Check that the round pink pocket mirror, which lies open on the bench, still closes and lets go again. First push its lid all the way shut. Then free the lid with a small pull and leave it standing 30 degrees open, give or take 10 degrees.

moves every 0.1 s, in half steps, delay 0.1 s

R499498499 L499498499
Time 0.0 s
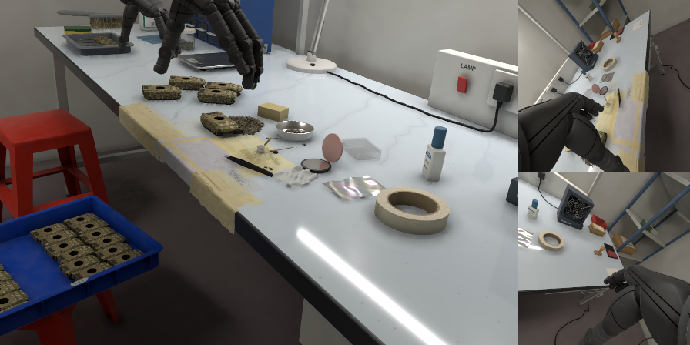C525 R490532380500600500597500477081t513490603i518589604m503590605r489590602l476588586e422474325 L454551486500600500403500524081t513510603i518411604m503410605r489410602l476412586e363482511

Lm500501500
Li498500500m500516499r500509501l500502501
R496500498 Li497500500m500537488r500536496l502520506
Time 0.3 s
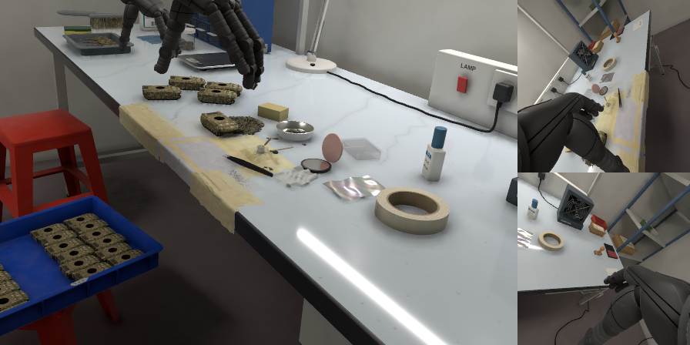C525 R491532380500600500597500477081t513490603i518589604m503590605r489590602l476588586e422474325 L454551486500600500403500524081t513510603i518411604m503412605r489410602l476412586e364482511

Li496500500m501547468r502554473l505545497
Li497500500m502535463r502543457l506551473
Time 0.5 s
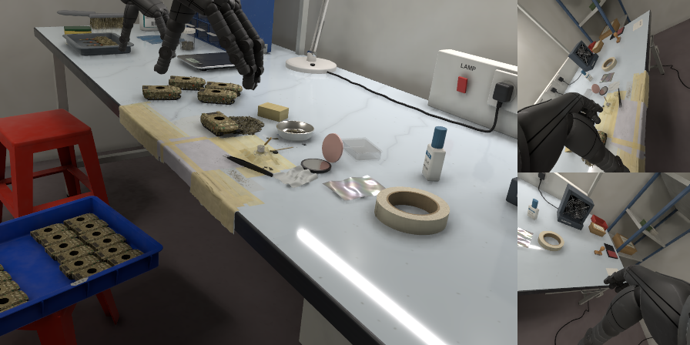C525 R490532380500600500597500477081t513490603i518589604m503590605r489590602l476588586e422474325 L454551486500600500403500524073t513510603i515411604m503439599r489435601l477425591e364482511

Lm501515473r502520462l503532461
Lr501503481l501510471
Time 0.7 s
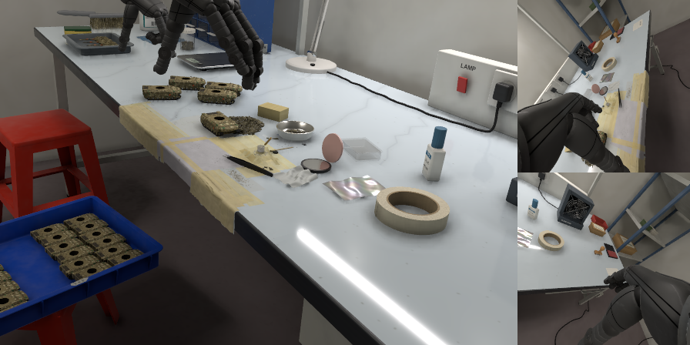C525 R490532380500600500597500477081t513490603i518589604m503590605r489590602l476588586e422474325 L454551486500600500403500524061t513510603i513411604m505462572r491466569l482465573e364482511

Lm500501495l500500486
Lm500500496r500499496l501499495
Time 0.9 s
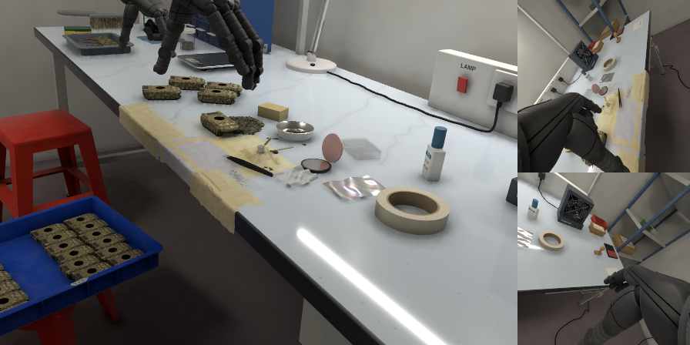C525 R490532380500600500597500477081t513490603i518589604m503590605r489590602l476588586e422474325 L454551486500600500403500524061t513511603i513411604m505463566r492467560l482468555e364482511

L507500496503504497500t500495501i500504501
L522504491506508495500
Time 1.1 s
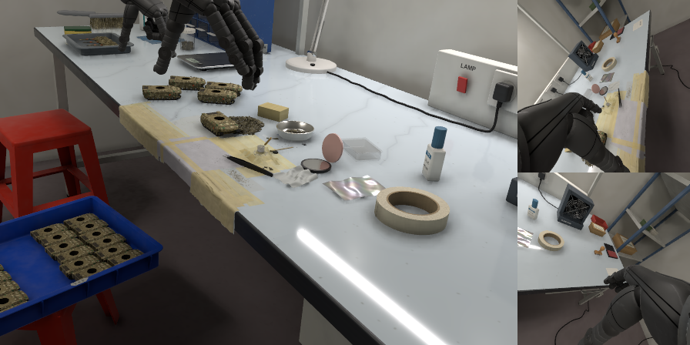C525 R490532380500600500597500477081t513490603i518589604m503590605r489590602l476588586e422474325 L454551486500600500403500524060t513510603i513411604m505463563r492466557l482467551e364482511

L548510485513516491500t500495501i500505501
R499498499 L575516479519524486500t500497501i500504501
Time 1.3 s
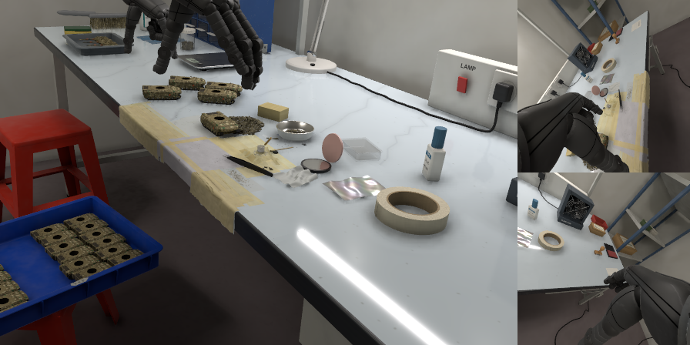C525 R490532380500600500597500477081t513490603i518589604m503590605r489590602l476588586e422474325 L457551485501600502404501527054t513506604i513415605m505463562r492466556l482467550e365482511

L598522475525532480500t500487502i500514502m500500499r500500498l500500499
L608526471528536478500t500497500i500503500m501500500r500500499l500501500
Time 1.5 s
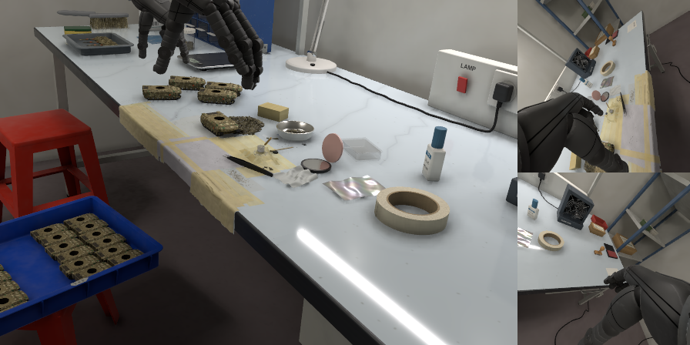C525 R490532380500600500597500477081t513490603i518589604m503590605r489590602l476588586e422474325 L464553484506599508406503535051t513504605i513418606m505463562r492466556l482467550e372484513

L614528469531538478500t500491501i500509501l500500499
L617528469531538478500t501478499i501522499m500500498r500500498l500500498
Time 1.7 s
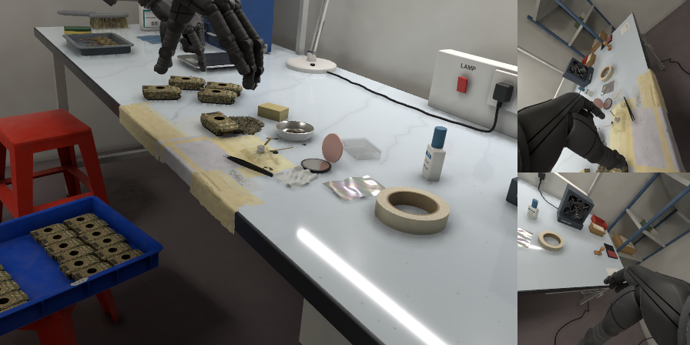C525 R491532380500600500597500477081t513490603i518589604m503590605r489590602l476588586e422474325 L475556481514598516411505546042t513499606i513424606m505463562r492466555l482467550e382489516

L617528469531538475500t500503499i500496499m500500501r500500501l500500501
L618528471531538475500i499488498l500500501
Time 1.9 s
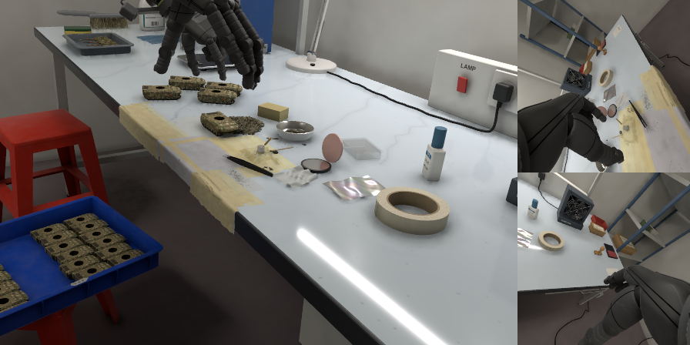C525 R490532380500600500597500477081t513490603i518589604m503590605r489590602l476588586e422474325 L486558479522595523418506557024t513487606i514437607m505463561r492466554l482467549e392496518

L617530472531538475500
L617530472531538475500
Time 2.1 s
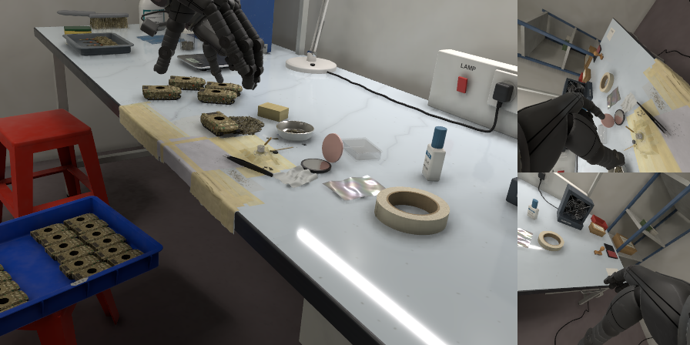C525 R490532380500600500597500477081t513490603i518589604m503590605r489590602l476588586e422474325 L497561476532590528426506567042t513498605i513423606m505463562r492466555l482467550e401506518

L608528474530536476500
L596522476527532479500t500501500
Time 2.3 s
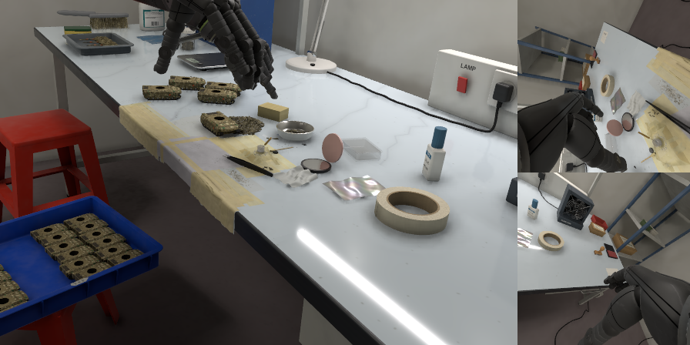C525 R490532380500600500597500477081t513490603i518589604m503590605r489590602l476588586e422474325 L508564474542585531434505575047t513501605i512420605m505463563r492466556l482467550e409516516

L576516481522526483500
L553510485516518488500
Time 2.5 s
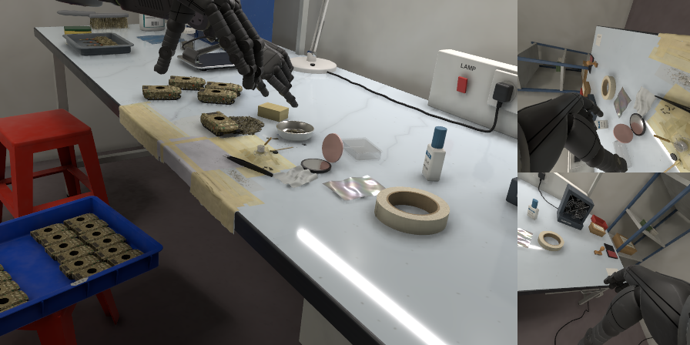C525 R491532380500600500597500477081t513490603i518589604m503590605r489590602l476588586e422474325 L515565472548581533441503580047t513501605i512420605m505463563r492466556l482467550e416525513

L532506491510512491500e525518483
hold
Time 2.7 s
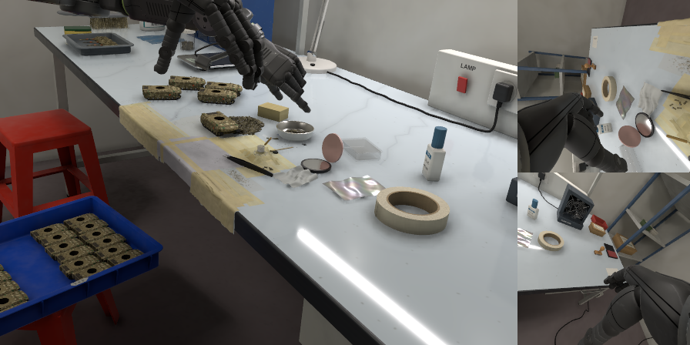C525 R491532380500600500597500477081t513490603i518589604m503590605r489590602l476588586e422473325 L521567471554577534446500584048t513502605i512420605m505463563r492466556l482467550e420529510

hold
hold
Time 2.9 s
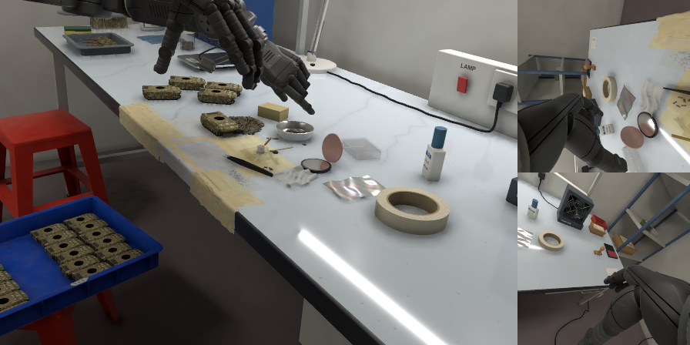C525 R490532380500600500597500477081t513490603i518589604m503590605r489590602l476588586e422474325 L523567470556575534448500586048t513502605i512420605m505463563r492466556l482467550e421530509

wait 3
L496496498
hold
L496496498
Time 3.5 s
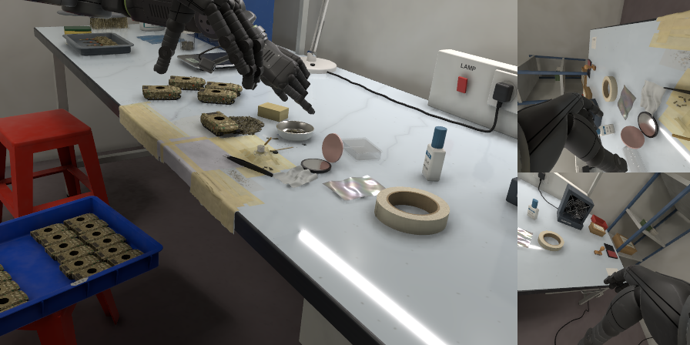C525 R490532380500600500597500477081t513490603i518589604m503590605r489590602l476588586e422474325 L522567470556575534448500586048t513502605i512420605m505463563r492466556l482467550e421529509

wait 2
L507500507
L522504518
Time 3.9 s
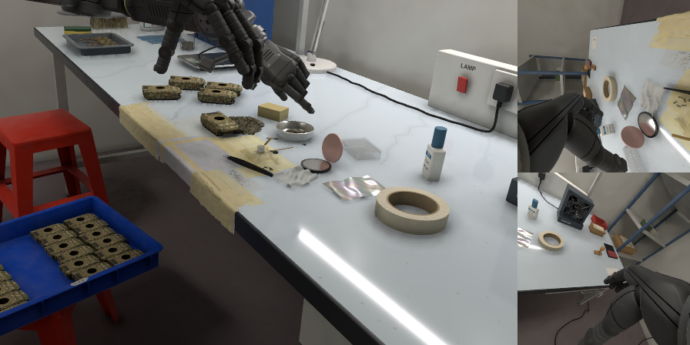C525 R490532380500600500597500477081t513490603i518589604m503590605r489590602l476588586e422474325 L522567470556575534448500586048t513502605i512420605m505463563r492466556l482467550e421529509

L542510535
L557516546
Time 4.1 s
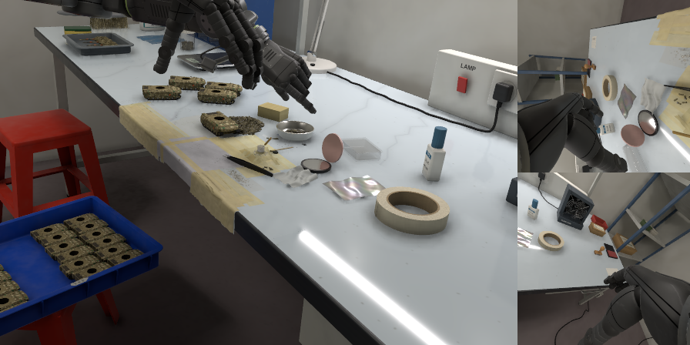C525 R490532380500600500597500477081t513490603i518589604m503590605r489590602l476588586e422474325 L524567472556575534448500586048t513502605i512420605m505463563r492466556l482467550e422530509

L565522555
L565528555
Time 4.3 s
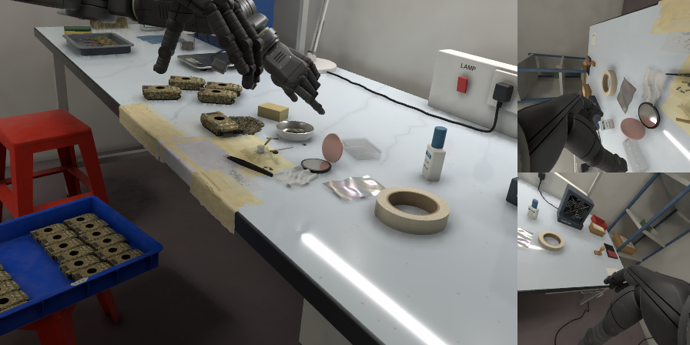C525 R490532380500600500597500477081t513490603i518589604m503590605r489590602l476588586e422474325 L529569476556575534448500586048t513502605i512420605m505463563r492466556l482467550e424532507

L559540552
L552548544
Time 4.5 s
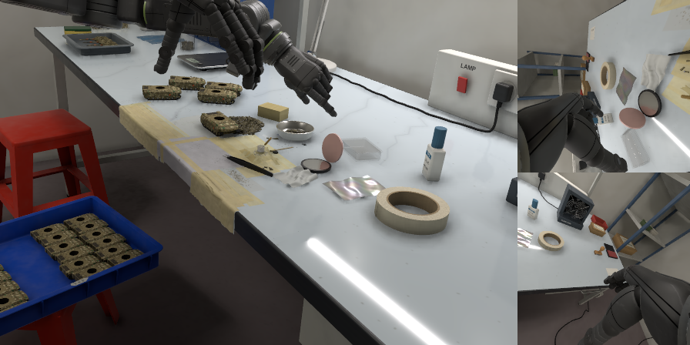C525 R491532380500600500597500477081t513490603i518589604m503590605r489590602l476588586e422474325 L535571481556576534449500586048t513502605i512420605m505463563r492466556l482467550e428534503

L532548528
L511542512
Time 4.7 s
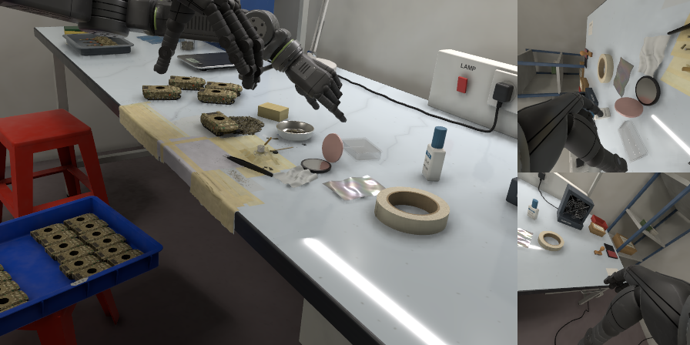C525 R490532380500600500597500477081t513490603i518589604m503590605r489590602l476588586e422474325 L540574484556576533449500586048t513502605i512420605m505463563r492466556l482467550e432537499

L490534498
L479526489
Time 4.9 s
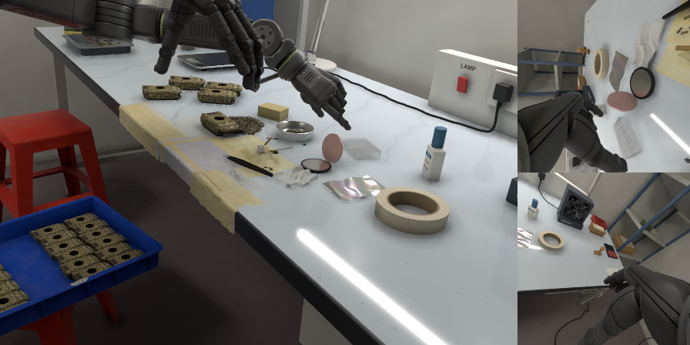C525 R491532380500600500597500477081t513490603i518589604m503590605r489590602l476588586e422473325 L543580487556576534449500586048t513502605i512420605m505463563r492466556l482467550e434539497

L471516483
L467504478
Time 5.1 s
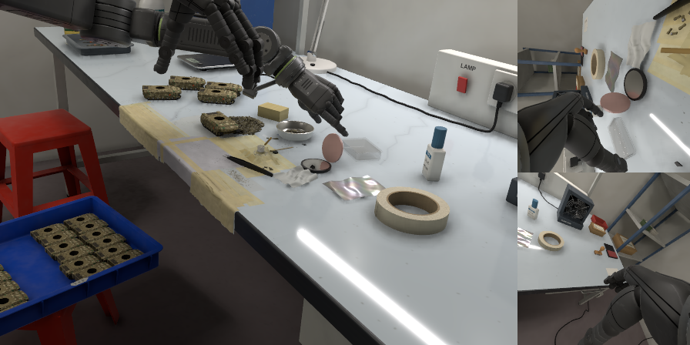C525 R490532380500600500597500477081t513490603i518589604m503590605r489590602l476588586e422473325 L541583486556575534448500586048t513502605i512420605m505463563r492466556l482467550e432540498

L463498476
L461500473
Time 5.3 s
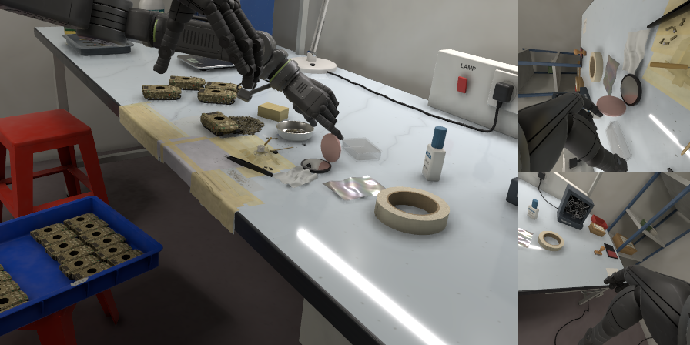C525 R490532380500600500597500477081t513490603i518589604m503590605r489590602l476588586e422474325 L539584484557575534448500586048t513502605i512419605m505463563r492466556l482467550e430540500

L460504476
L463512476
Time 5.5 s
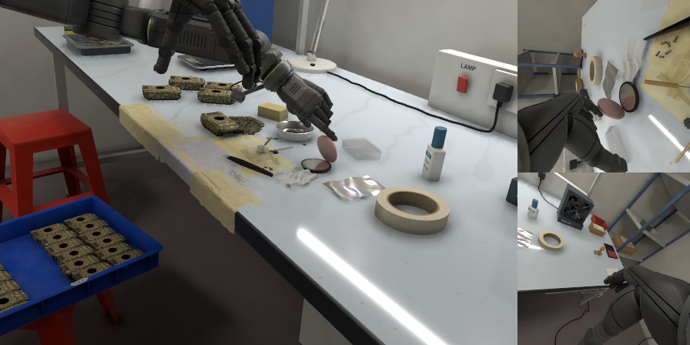C525 R490532380500600500597500477081t513490603i518589604m503590605r489590602l476588586e422474325 L535584482557575534448500586048t513502605i512419605m505463563r492466556l482467550e428539502

L469518480
L474524483
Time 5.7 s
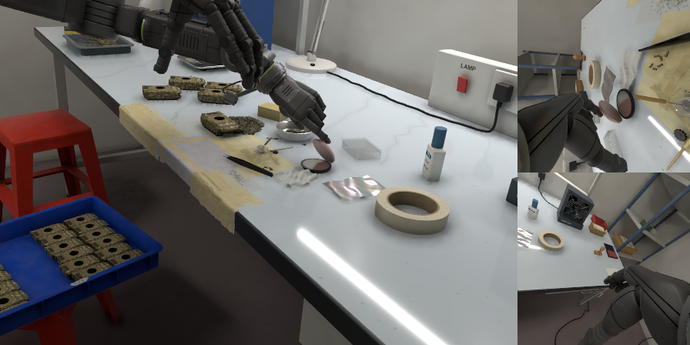C525 R490532380500600500597500477081t513490603i518589604m503590605r489590602l476588586e422474325 L533584481557575534448500586048t513502605i512419605m505463563r492466556l482467550e425538504

L481528487
L486530493
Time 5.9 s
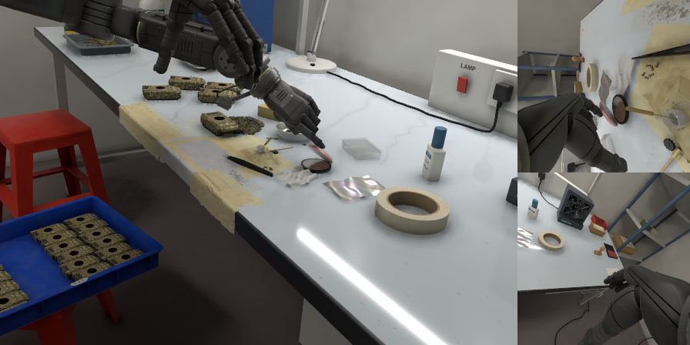C525 R490532380500600500597500477081t513490603i518589604m503590605r489590602l476588586e422474325 L530587479557575534448500586048t513502605i512419605m505463563r492466556l482467550e424538505

L490526495
L495518497
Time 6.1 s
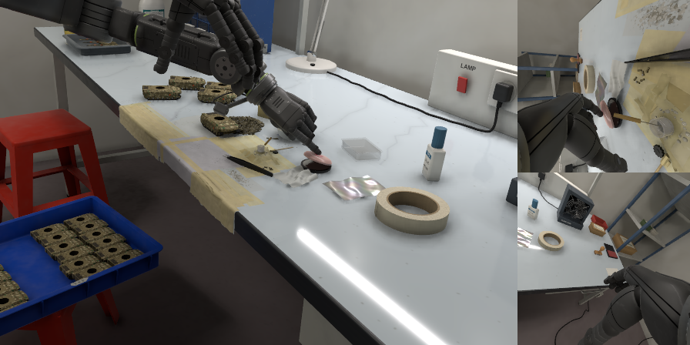C525 R490532380500600500597500477081t513490603i518589604m503590605r489590602l476588586e422474325 L529590478556575534448500586048t513502605i512419605m505463563r492466556l482467550e424539505

L497514497
L499510499
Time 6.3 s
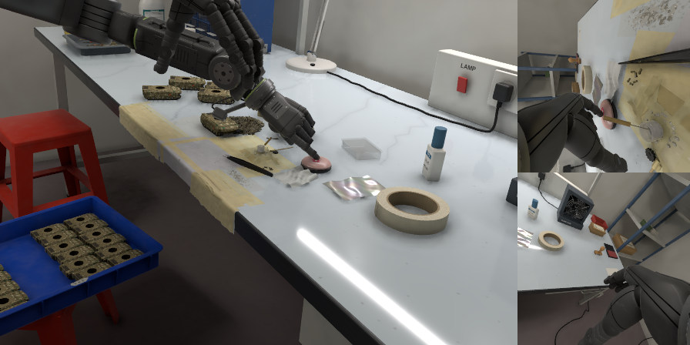C525 R490532380500600500597500477081t513490603i518589604m503590605r489590602l476588586e422474325 L528592478557575534448500586048t513502605i512419605m505463563r492466556l482467550e423540504

L499510499i502500501
hold
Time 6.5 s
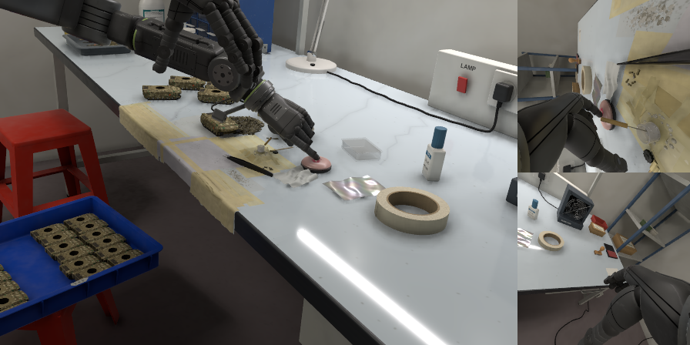C525 R490532380500600500597500477081t513490603i518589604m503590605r489590602l476588586e422474325 L528592478557575534448501586048t513502605i510419605m505463563r492466556l482467550e424540504

Li504501501
L500506500i505501501
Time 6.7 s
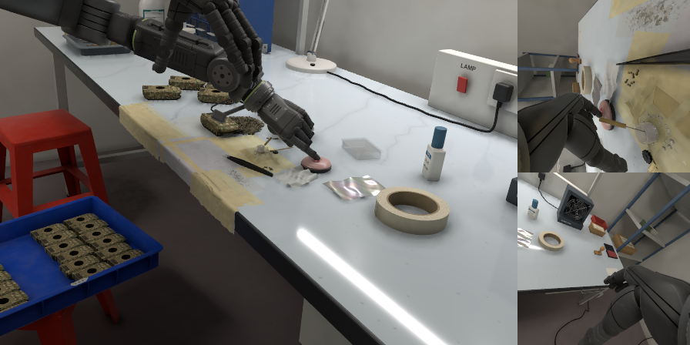C525 R490532380500600500597500477081t513490603i518589604m503590605r489590602l476588586e422474325 L528592478557575533448501586048t513502605i510419605m505463563r492466556l482467550e423540504

hold
L500504500i506501501
L500498497
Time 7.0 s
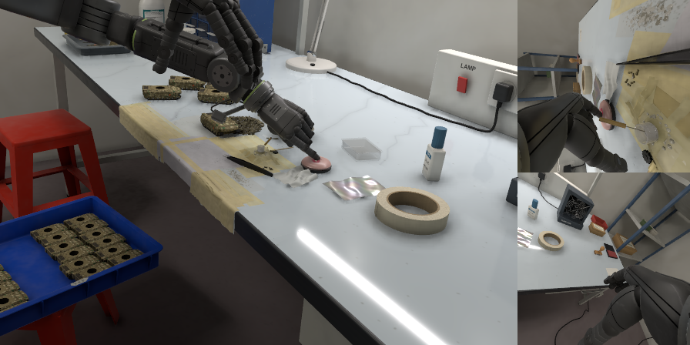C525 R490532380500600500597500477081t513490603i518589604m503590605r489590602l476588586e422474325 L528592478557575533448502586048t513502605i510419605m505463563r492466556l482467550e423540504

L503488495i507502501
L513486481
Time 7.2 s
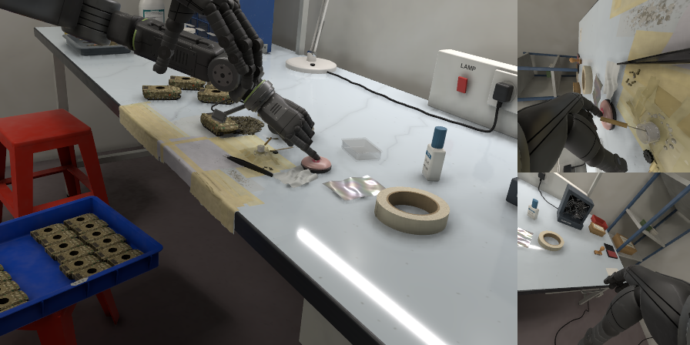C525 R490532380500600500597500477081t513490603i518589604m503590605r489590602l476588586e422474325 L528592478557575533448501586048t513502605i511420605m505463563r492466556l482467550e423540504

L520488469
L525494459501500501500
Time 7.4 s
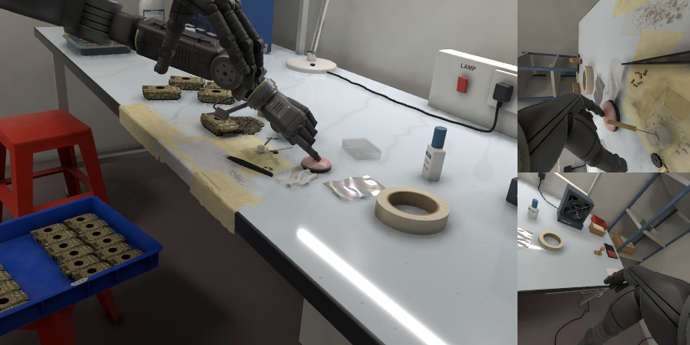C525 R491532380500600500597500477081t513490603i518589604m503590605r489590602l476588586e422474325 L529591477557575534448501586047t513502605i515421606m505463563r492466556l482467550e424540504

L525502459i501499499
L519510470i497499499
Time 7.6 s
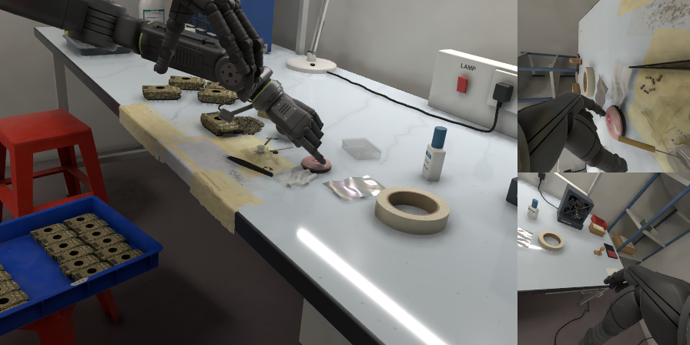C525 R490532380500600500597500477081t513490603i518589604m503590605r489590602l476588586e422474325 L532591473556575534448500586047t513502605i517421606m505463563r492466556l482467550e427542501

L510514484i496498499
L502516493
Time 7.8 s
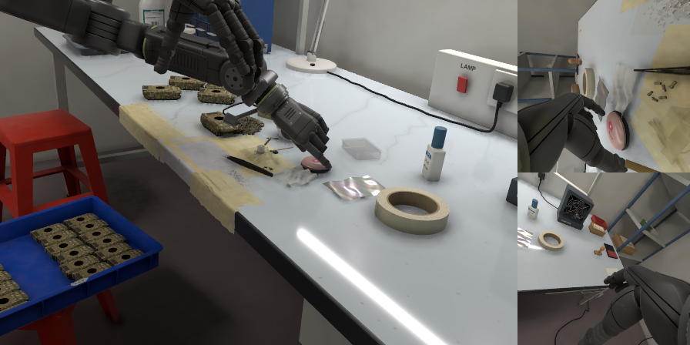C525 R491532380500600500597500477081t513490603i518589604m503590605r489590602l476588586e422474325 L534592470556576534448500586047t513502605i515421605m505463563r492466556l482467550e429544499

L499514496
Li499500500
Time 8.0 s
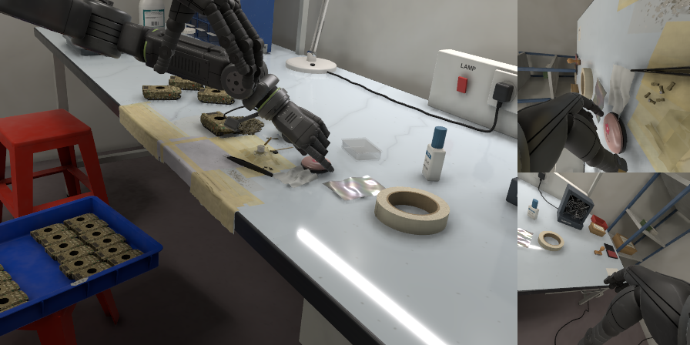C525 R490532380500600500597500477081t513490603i518589604m503590605r489590602l476588586e422474325 L534594470556575534448500586048t513502605i513420605m505463563r492466556l482467550e429545498

hold
hold
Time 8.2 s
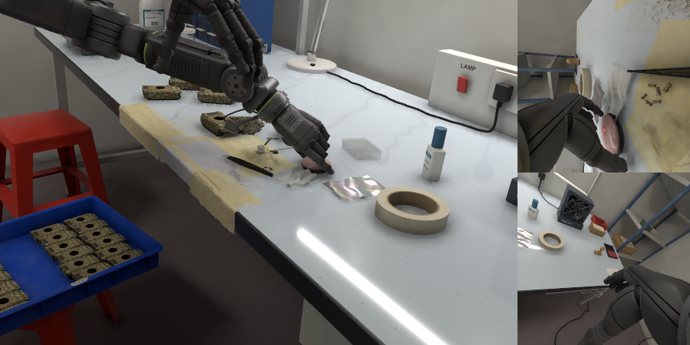C525 R490532380500600500597500477081t513490603i518589604m503590605r489590602l476588586e422474325 L534595470556575534448500586048t513502605i513419605m505463563r492466556l482467550e430545497

L497498500t500498500i500504500
Lt500492500i500509500
Lt500489500i500512500
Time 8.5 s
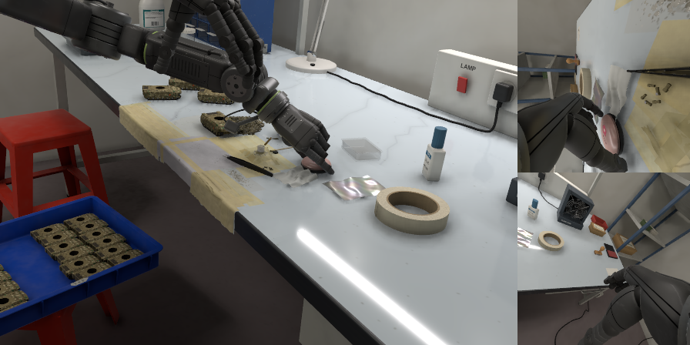C525 R490532380500600500597500477081t513490603i518589604m503590605r489590602l476588586e422474325 L534595470556575534448500586047t513502605i513420605m505463563r492466556l482467550e430545497

Lt500490500i500506500
Lt500502500i500501500
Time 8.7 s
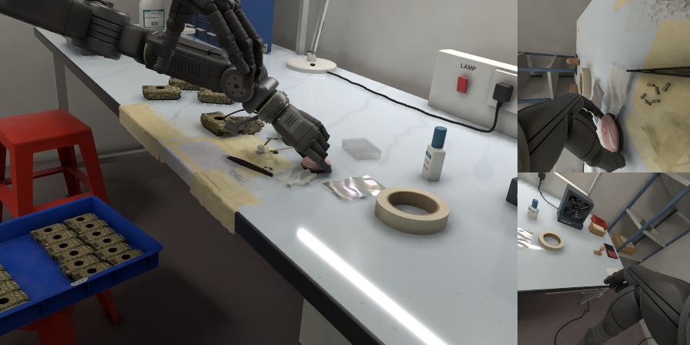C525 R490532380500600500597500477081t513490603i518589604m503590605r489590602l476588586e422474325 L534595470556575534448500586037t513495605i513428605m505463563r492466556l482467550e430545497

Lt500498500i500505500m500500499r500500499l500500499
Lm500500497r500500498l500500498
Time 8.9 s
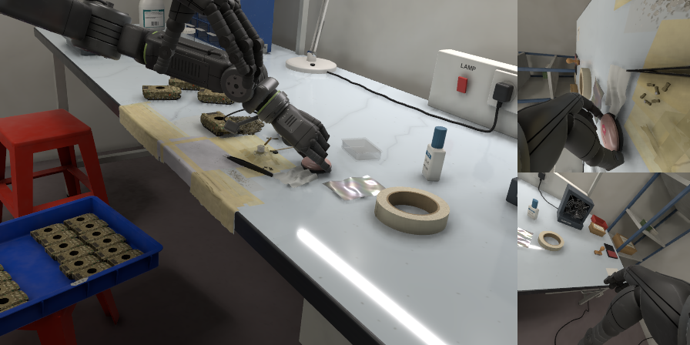C525 R490532380500600500597500477081t513490603i518589604m503590605r489590602l476588586e422474325 L534595470556575534448500586036t513494605i512428605m505463563r492466556l482467550e430545497

L499496499497500505500t500496500r500500497
L500494500492500512500t501495500i501505500m500500497l501500498
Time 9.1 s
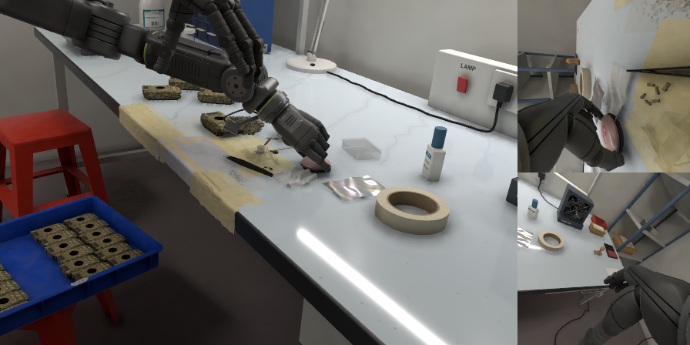C525 R490532380500600500597500477081t513490603i518589604m503590605r489590602l476588586e422474325 L534595470556575534448500586036t513495605i512429605m506463562r492466555l482467549e430545497

L501490501486500523500m500500497r500500498l501500498
L505486503481500530500t500495500r500499498
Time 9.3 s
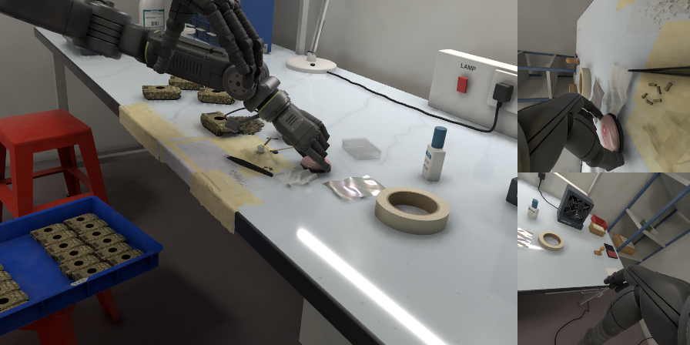C525 R490532380500600500597500477081t513490603i518589604m503590605r489590602l476588586e422474325 L534595470554578533448500586036t513495605i512430605m506463560r492466553l482467548e430545497

L505484503478500535500
L507482502476500537500
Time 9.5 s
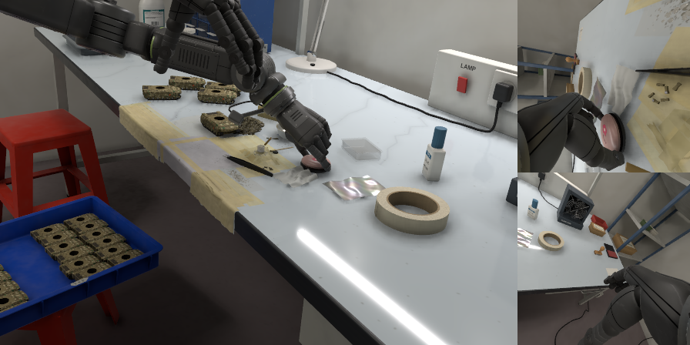C525 R490532380500600500597500477081t513490603i518589604m503590605r489590602l476588586e422474325 L535594470546584528448500585035t513494605i513430605m506463558r492466552l482467547e433544495

L507482505476500537500
L507484505476500537500
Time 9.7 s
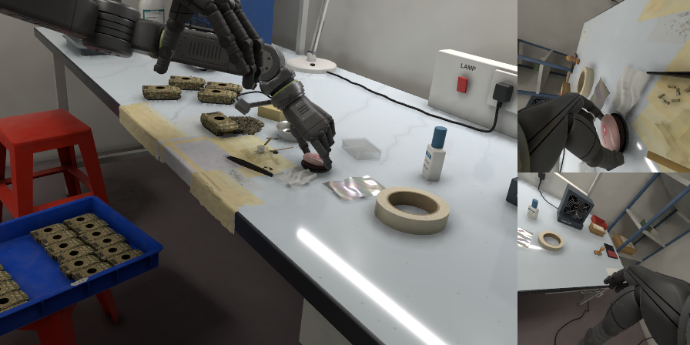C525 R490532380500600500597500477081t513490603i518589604m503590605r489590602l476588586e422474325 L535593470536591522448500586035t513494605i513430605m506463557r492465551l482467547e436543492

L505488503481500530500
L503490500487500522500
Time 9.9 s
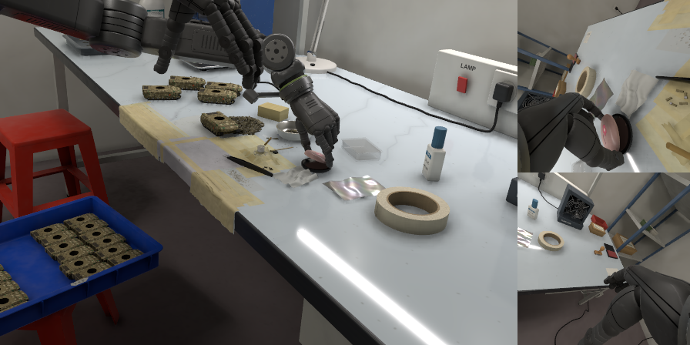C525 R490532380500600500597500477081t513490603i518589604m503590605r489590602l476588586e422473325 L536592471525596515448500586035t513494605i513430605m506463557r492465551l482467547e441542487

L499494499493500514500
hold
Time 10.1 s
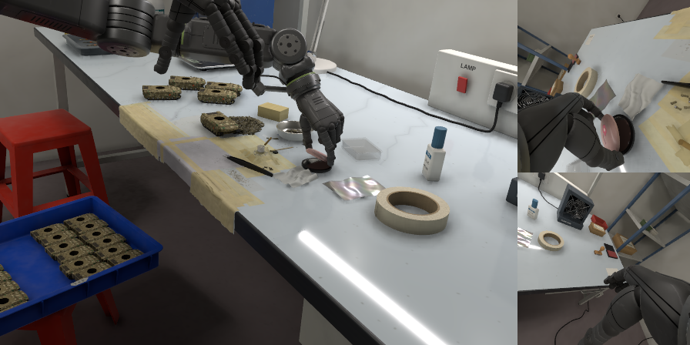C525 R491532380500600500597500477081t513490603i518589604m503590605r489590602l476588586e422473325 L536591471517598510448500586035t513494605i513430605m506463557r492465551l482467547e445540482

hold
hold
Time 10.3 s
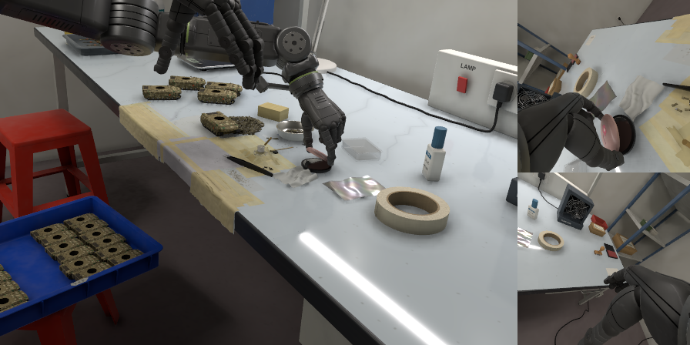C525 R490532380500600500597500477081t513490603i518589604m503590605r489590602l476588586e422473325 L536591471514599509448500586035t513494605i513430605m506463557r492465551l482467547e447539480

hold
Lt500498500i500502500
Lt500499500i500500501
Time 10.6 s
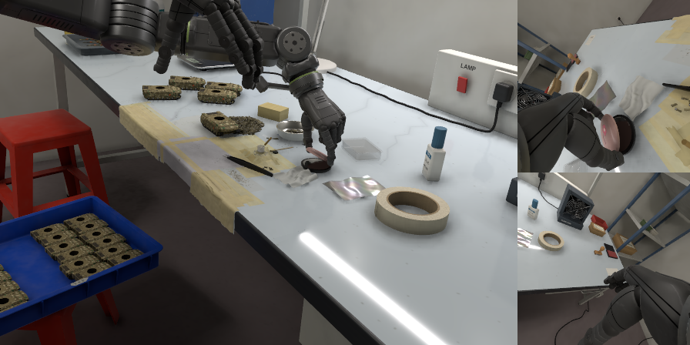C525 R490532380500600500597500477081t513490603i518589604m503590605r489590602l476588586e422473325 L536591471514599509448500586035t513494605i513430605m506463557r492465551l482467547e447538480

Lt500501500i500499500
Lt500502500i500499500
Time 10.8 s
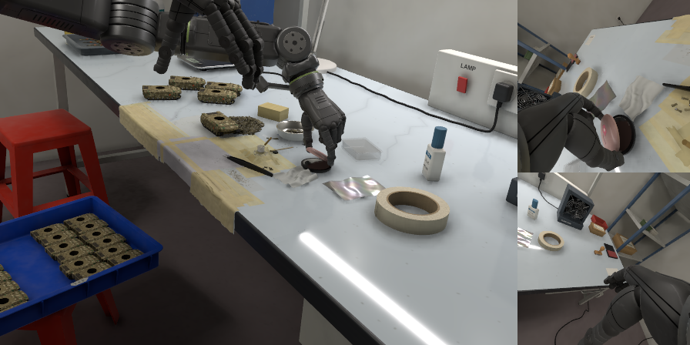C525 R490532380500600500597500477081t513490603i518589604m503590605r489590602l476588586e422473325 L536591471514599509448500586036t513495605i513429605m506463557r492465551l482467547e447538480

Lt500503500i500498499
Lt500503500i500497500
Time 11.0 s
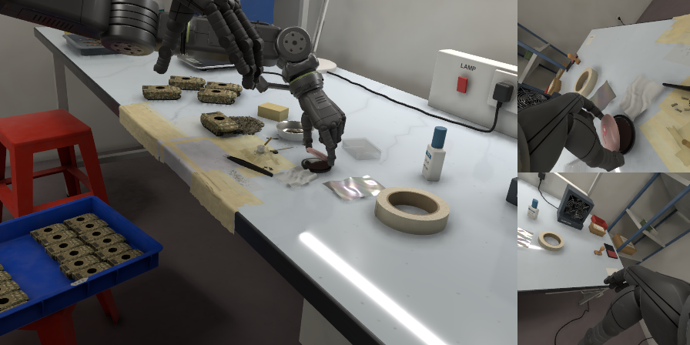C525 R490532380500600500597500477081t513490603i518589604m503590605r489590602l476588586e422473325 L536591471514599509448500586037t513496605i513428605m506463557r492465551l482467547e447538480

Lt500503500i500494500m500500501r500500501l500500501
Lm500500503r500500502
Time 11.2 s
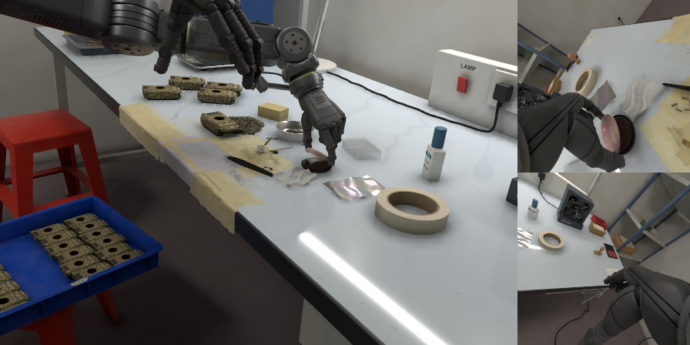C525 R490532380500600500597500477081t513490603i518589604m503590605r489590602l476588586e422473325 L536591471514599509448500586040t513497605i513427605m506463557r492465551l482467547e447539480

Lt500501500m500500504r500501503
Ll500500501
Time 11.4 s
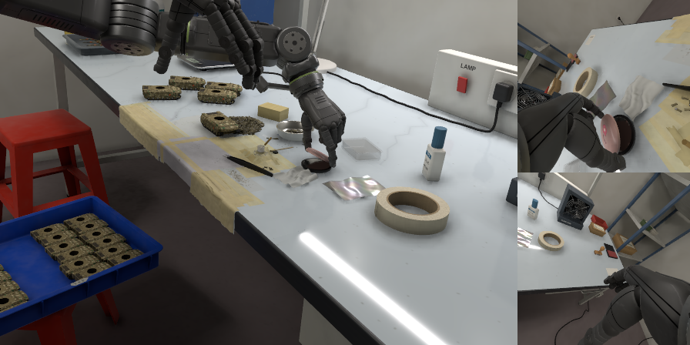C525 R490532380500600500597500477081t513490603i518589604m503590605r489590602l476588586e422473325 L536591471514599509448500586043t513499605i513423605m506463559r492466552l482467547e447539480

L497492497t500503500i500497500m500500502r500500502l500500501
L499484499l500500501
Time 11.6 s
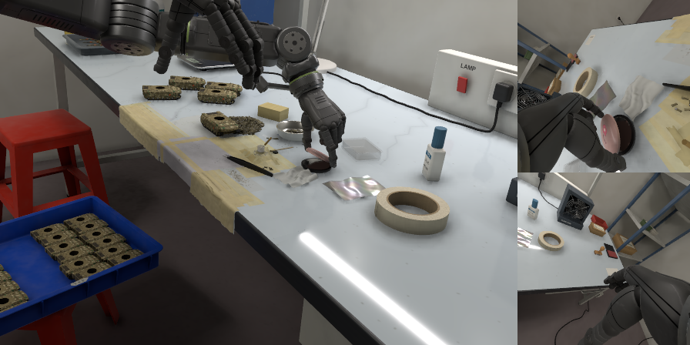C525 R490532380500600500597500477081t513490603i518589604m503590605r489590602l476588586e422473325 L536591471514599509448500586044t513499605i513422605m506463561r492466554l482467548e447539480

L496472498502500496500t500505500i500495500r500500501l500500501
L490456498503500492500i500497500l500500501
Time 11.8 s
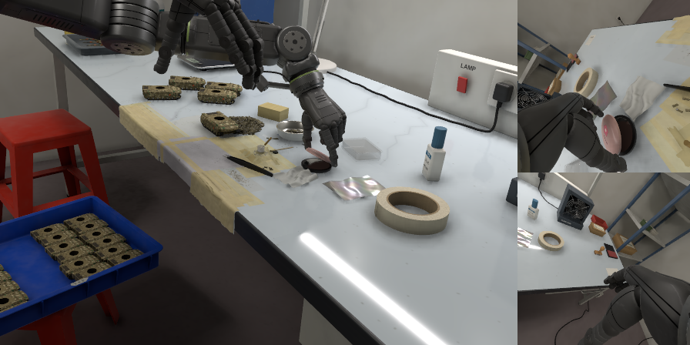C525 R490532380500600500597500477081t513490603i518589604m503590605r489590602l476588586e422473325 L536590471514599509448500586047t512502605i513420605m506463562r492466555l482467548e447538480

L476440497508500485500t500504500i500497500l500500501
L459428493516500475500e433482591
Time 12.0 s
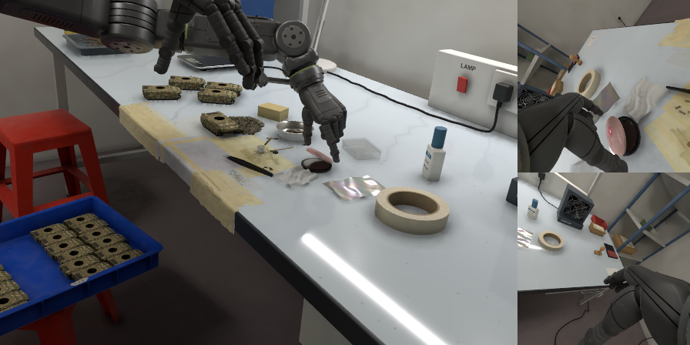C525 R491532380500600500597500477081t513490603i518589604m503590605r489590602l476588586e422473325 L536587471516598510448500586052t512504605i513417605m506463562r492466555l482467549e445538483

L444426488520500469500i500499500e419474598
L432432480522500465500
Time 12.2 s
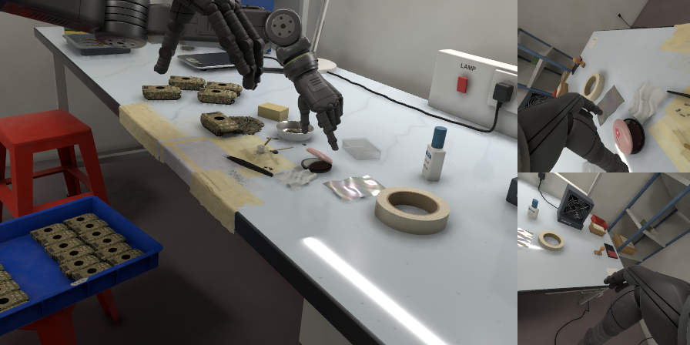C525 R491532380500600500597500477081t513490603i518589604m503590605r489590602l476588586e422473325 L534581471523596515448499585055t512507604i513415605m506463562r492466555l482467550e440537491

L433444479521500466500
L443458481516502470500
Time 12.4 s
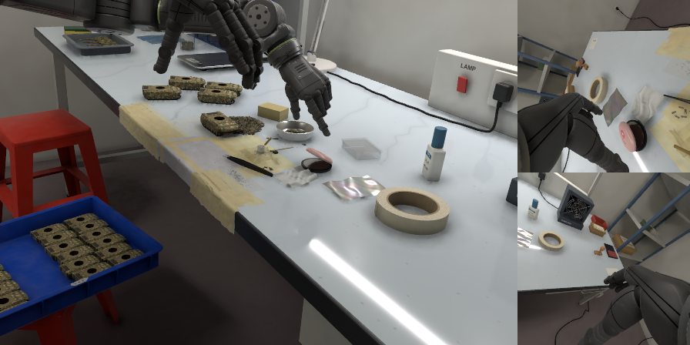C525 R490532380500600500597500477081t513490603i518589604m503590605r489590602l476588586e422474325 L530576470531593520448499585055t512507604i513415605m506463562r492466555l482467550e432534500

L461474486511502479500
L478486493
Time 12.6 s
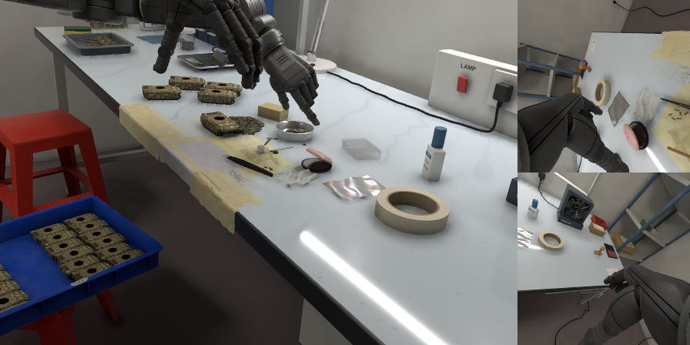C525 R490532380500600500597500477081t513490603i518589604m503590605r489590602l476588586e422474325 L523570469543586527448499585055t512507604i513415605m506463562r492466555l482467550e426531506

hold
hold
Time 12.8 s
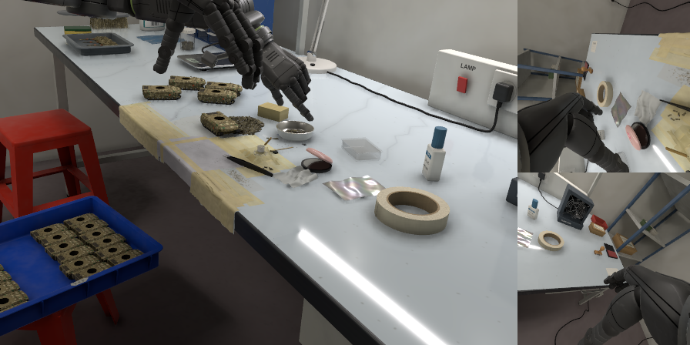C525 R490532380500600500597500477081t513490603i518589604m503590605r489590602l476588586e422474325 L521569468546584529448500585055t512507604i513415605m506463562r492466555l482467550e423529508

hold
hold
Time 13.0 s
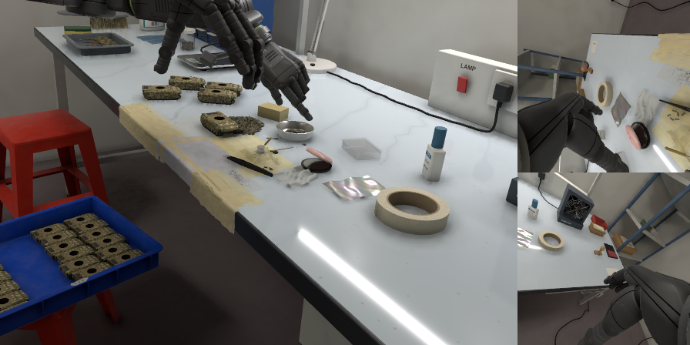C525 R491532380500600500597500477081t513490603i518589604m503590605r489590602l476588586e422474325 L521569468546584529448500585055t512507604i513415605m506463562r492466555l482467550e423529508

hold
hold
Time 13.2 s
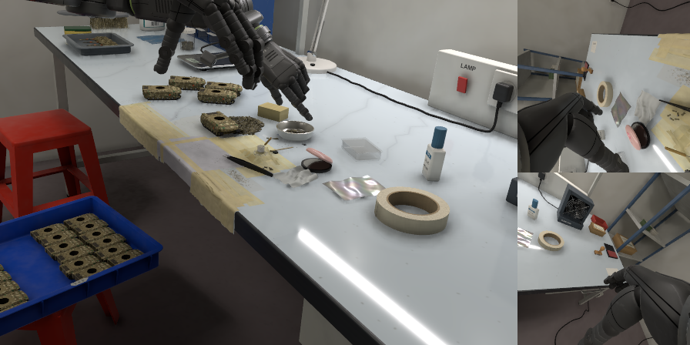C525 R490532380500600500597500477081t513490603i518589604m503590605r489590602l476588586e422474325 L521569468546584528448500585055t512507604i513415605m506463562r492466555l482467550e423529508

hold
hold
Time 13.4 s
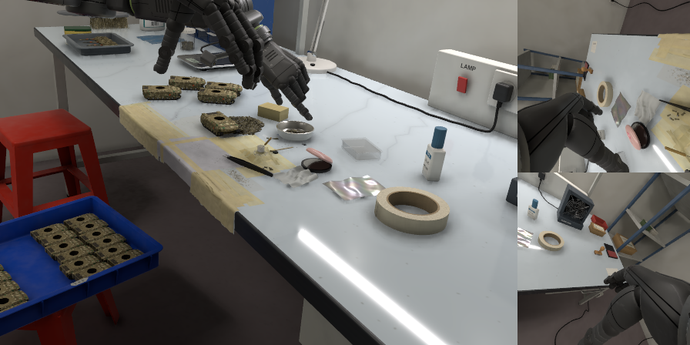C525 R490532380500600500597500477081t513490603i518589604m503590605r489590602l476588586e422474325 L521569468546584528448500585055t512507604i513415605m506463562r492466555l482467550e423529508

hold
hold
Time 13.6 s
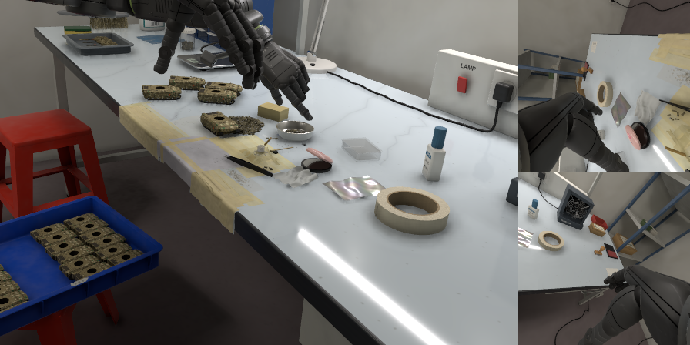C525 R490532380500600500597500477081t513490603i518589604m503590605r489590602l476588586e422474325 L521569468546584528448500585055t512507604i513415605m506463562r492466555l482467550e423529508

hold
hold
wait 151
done
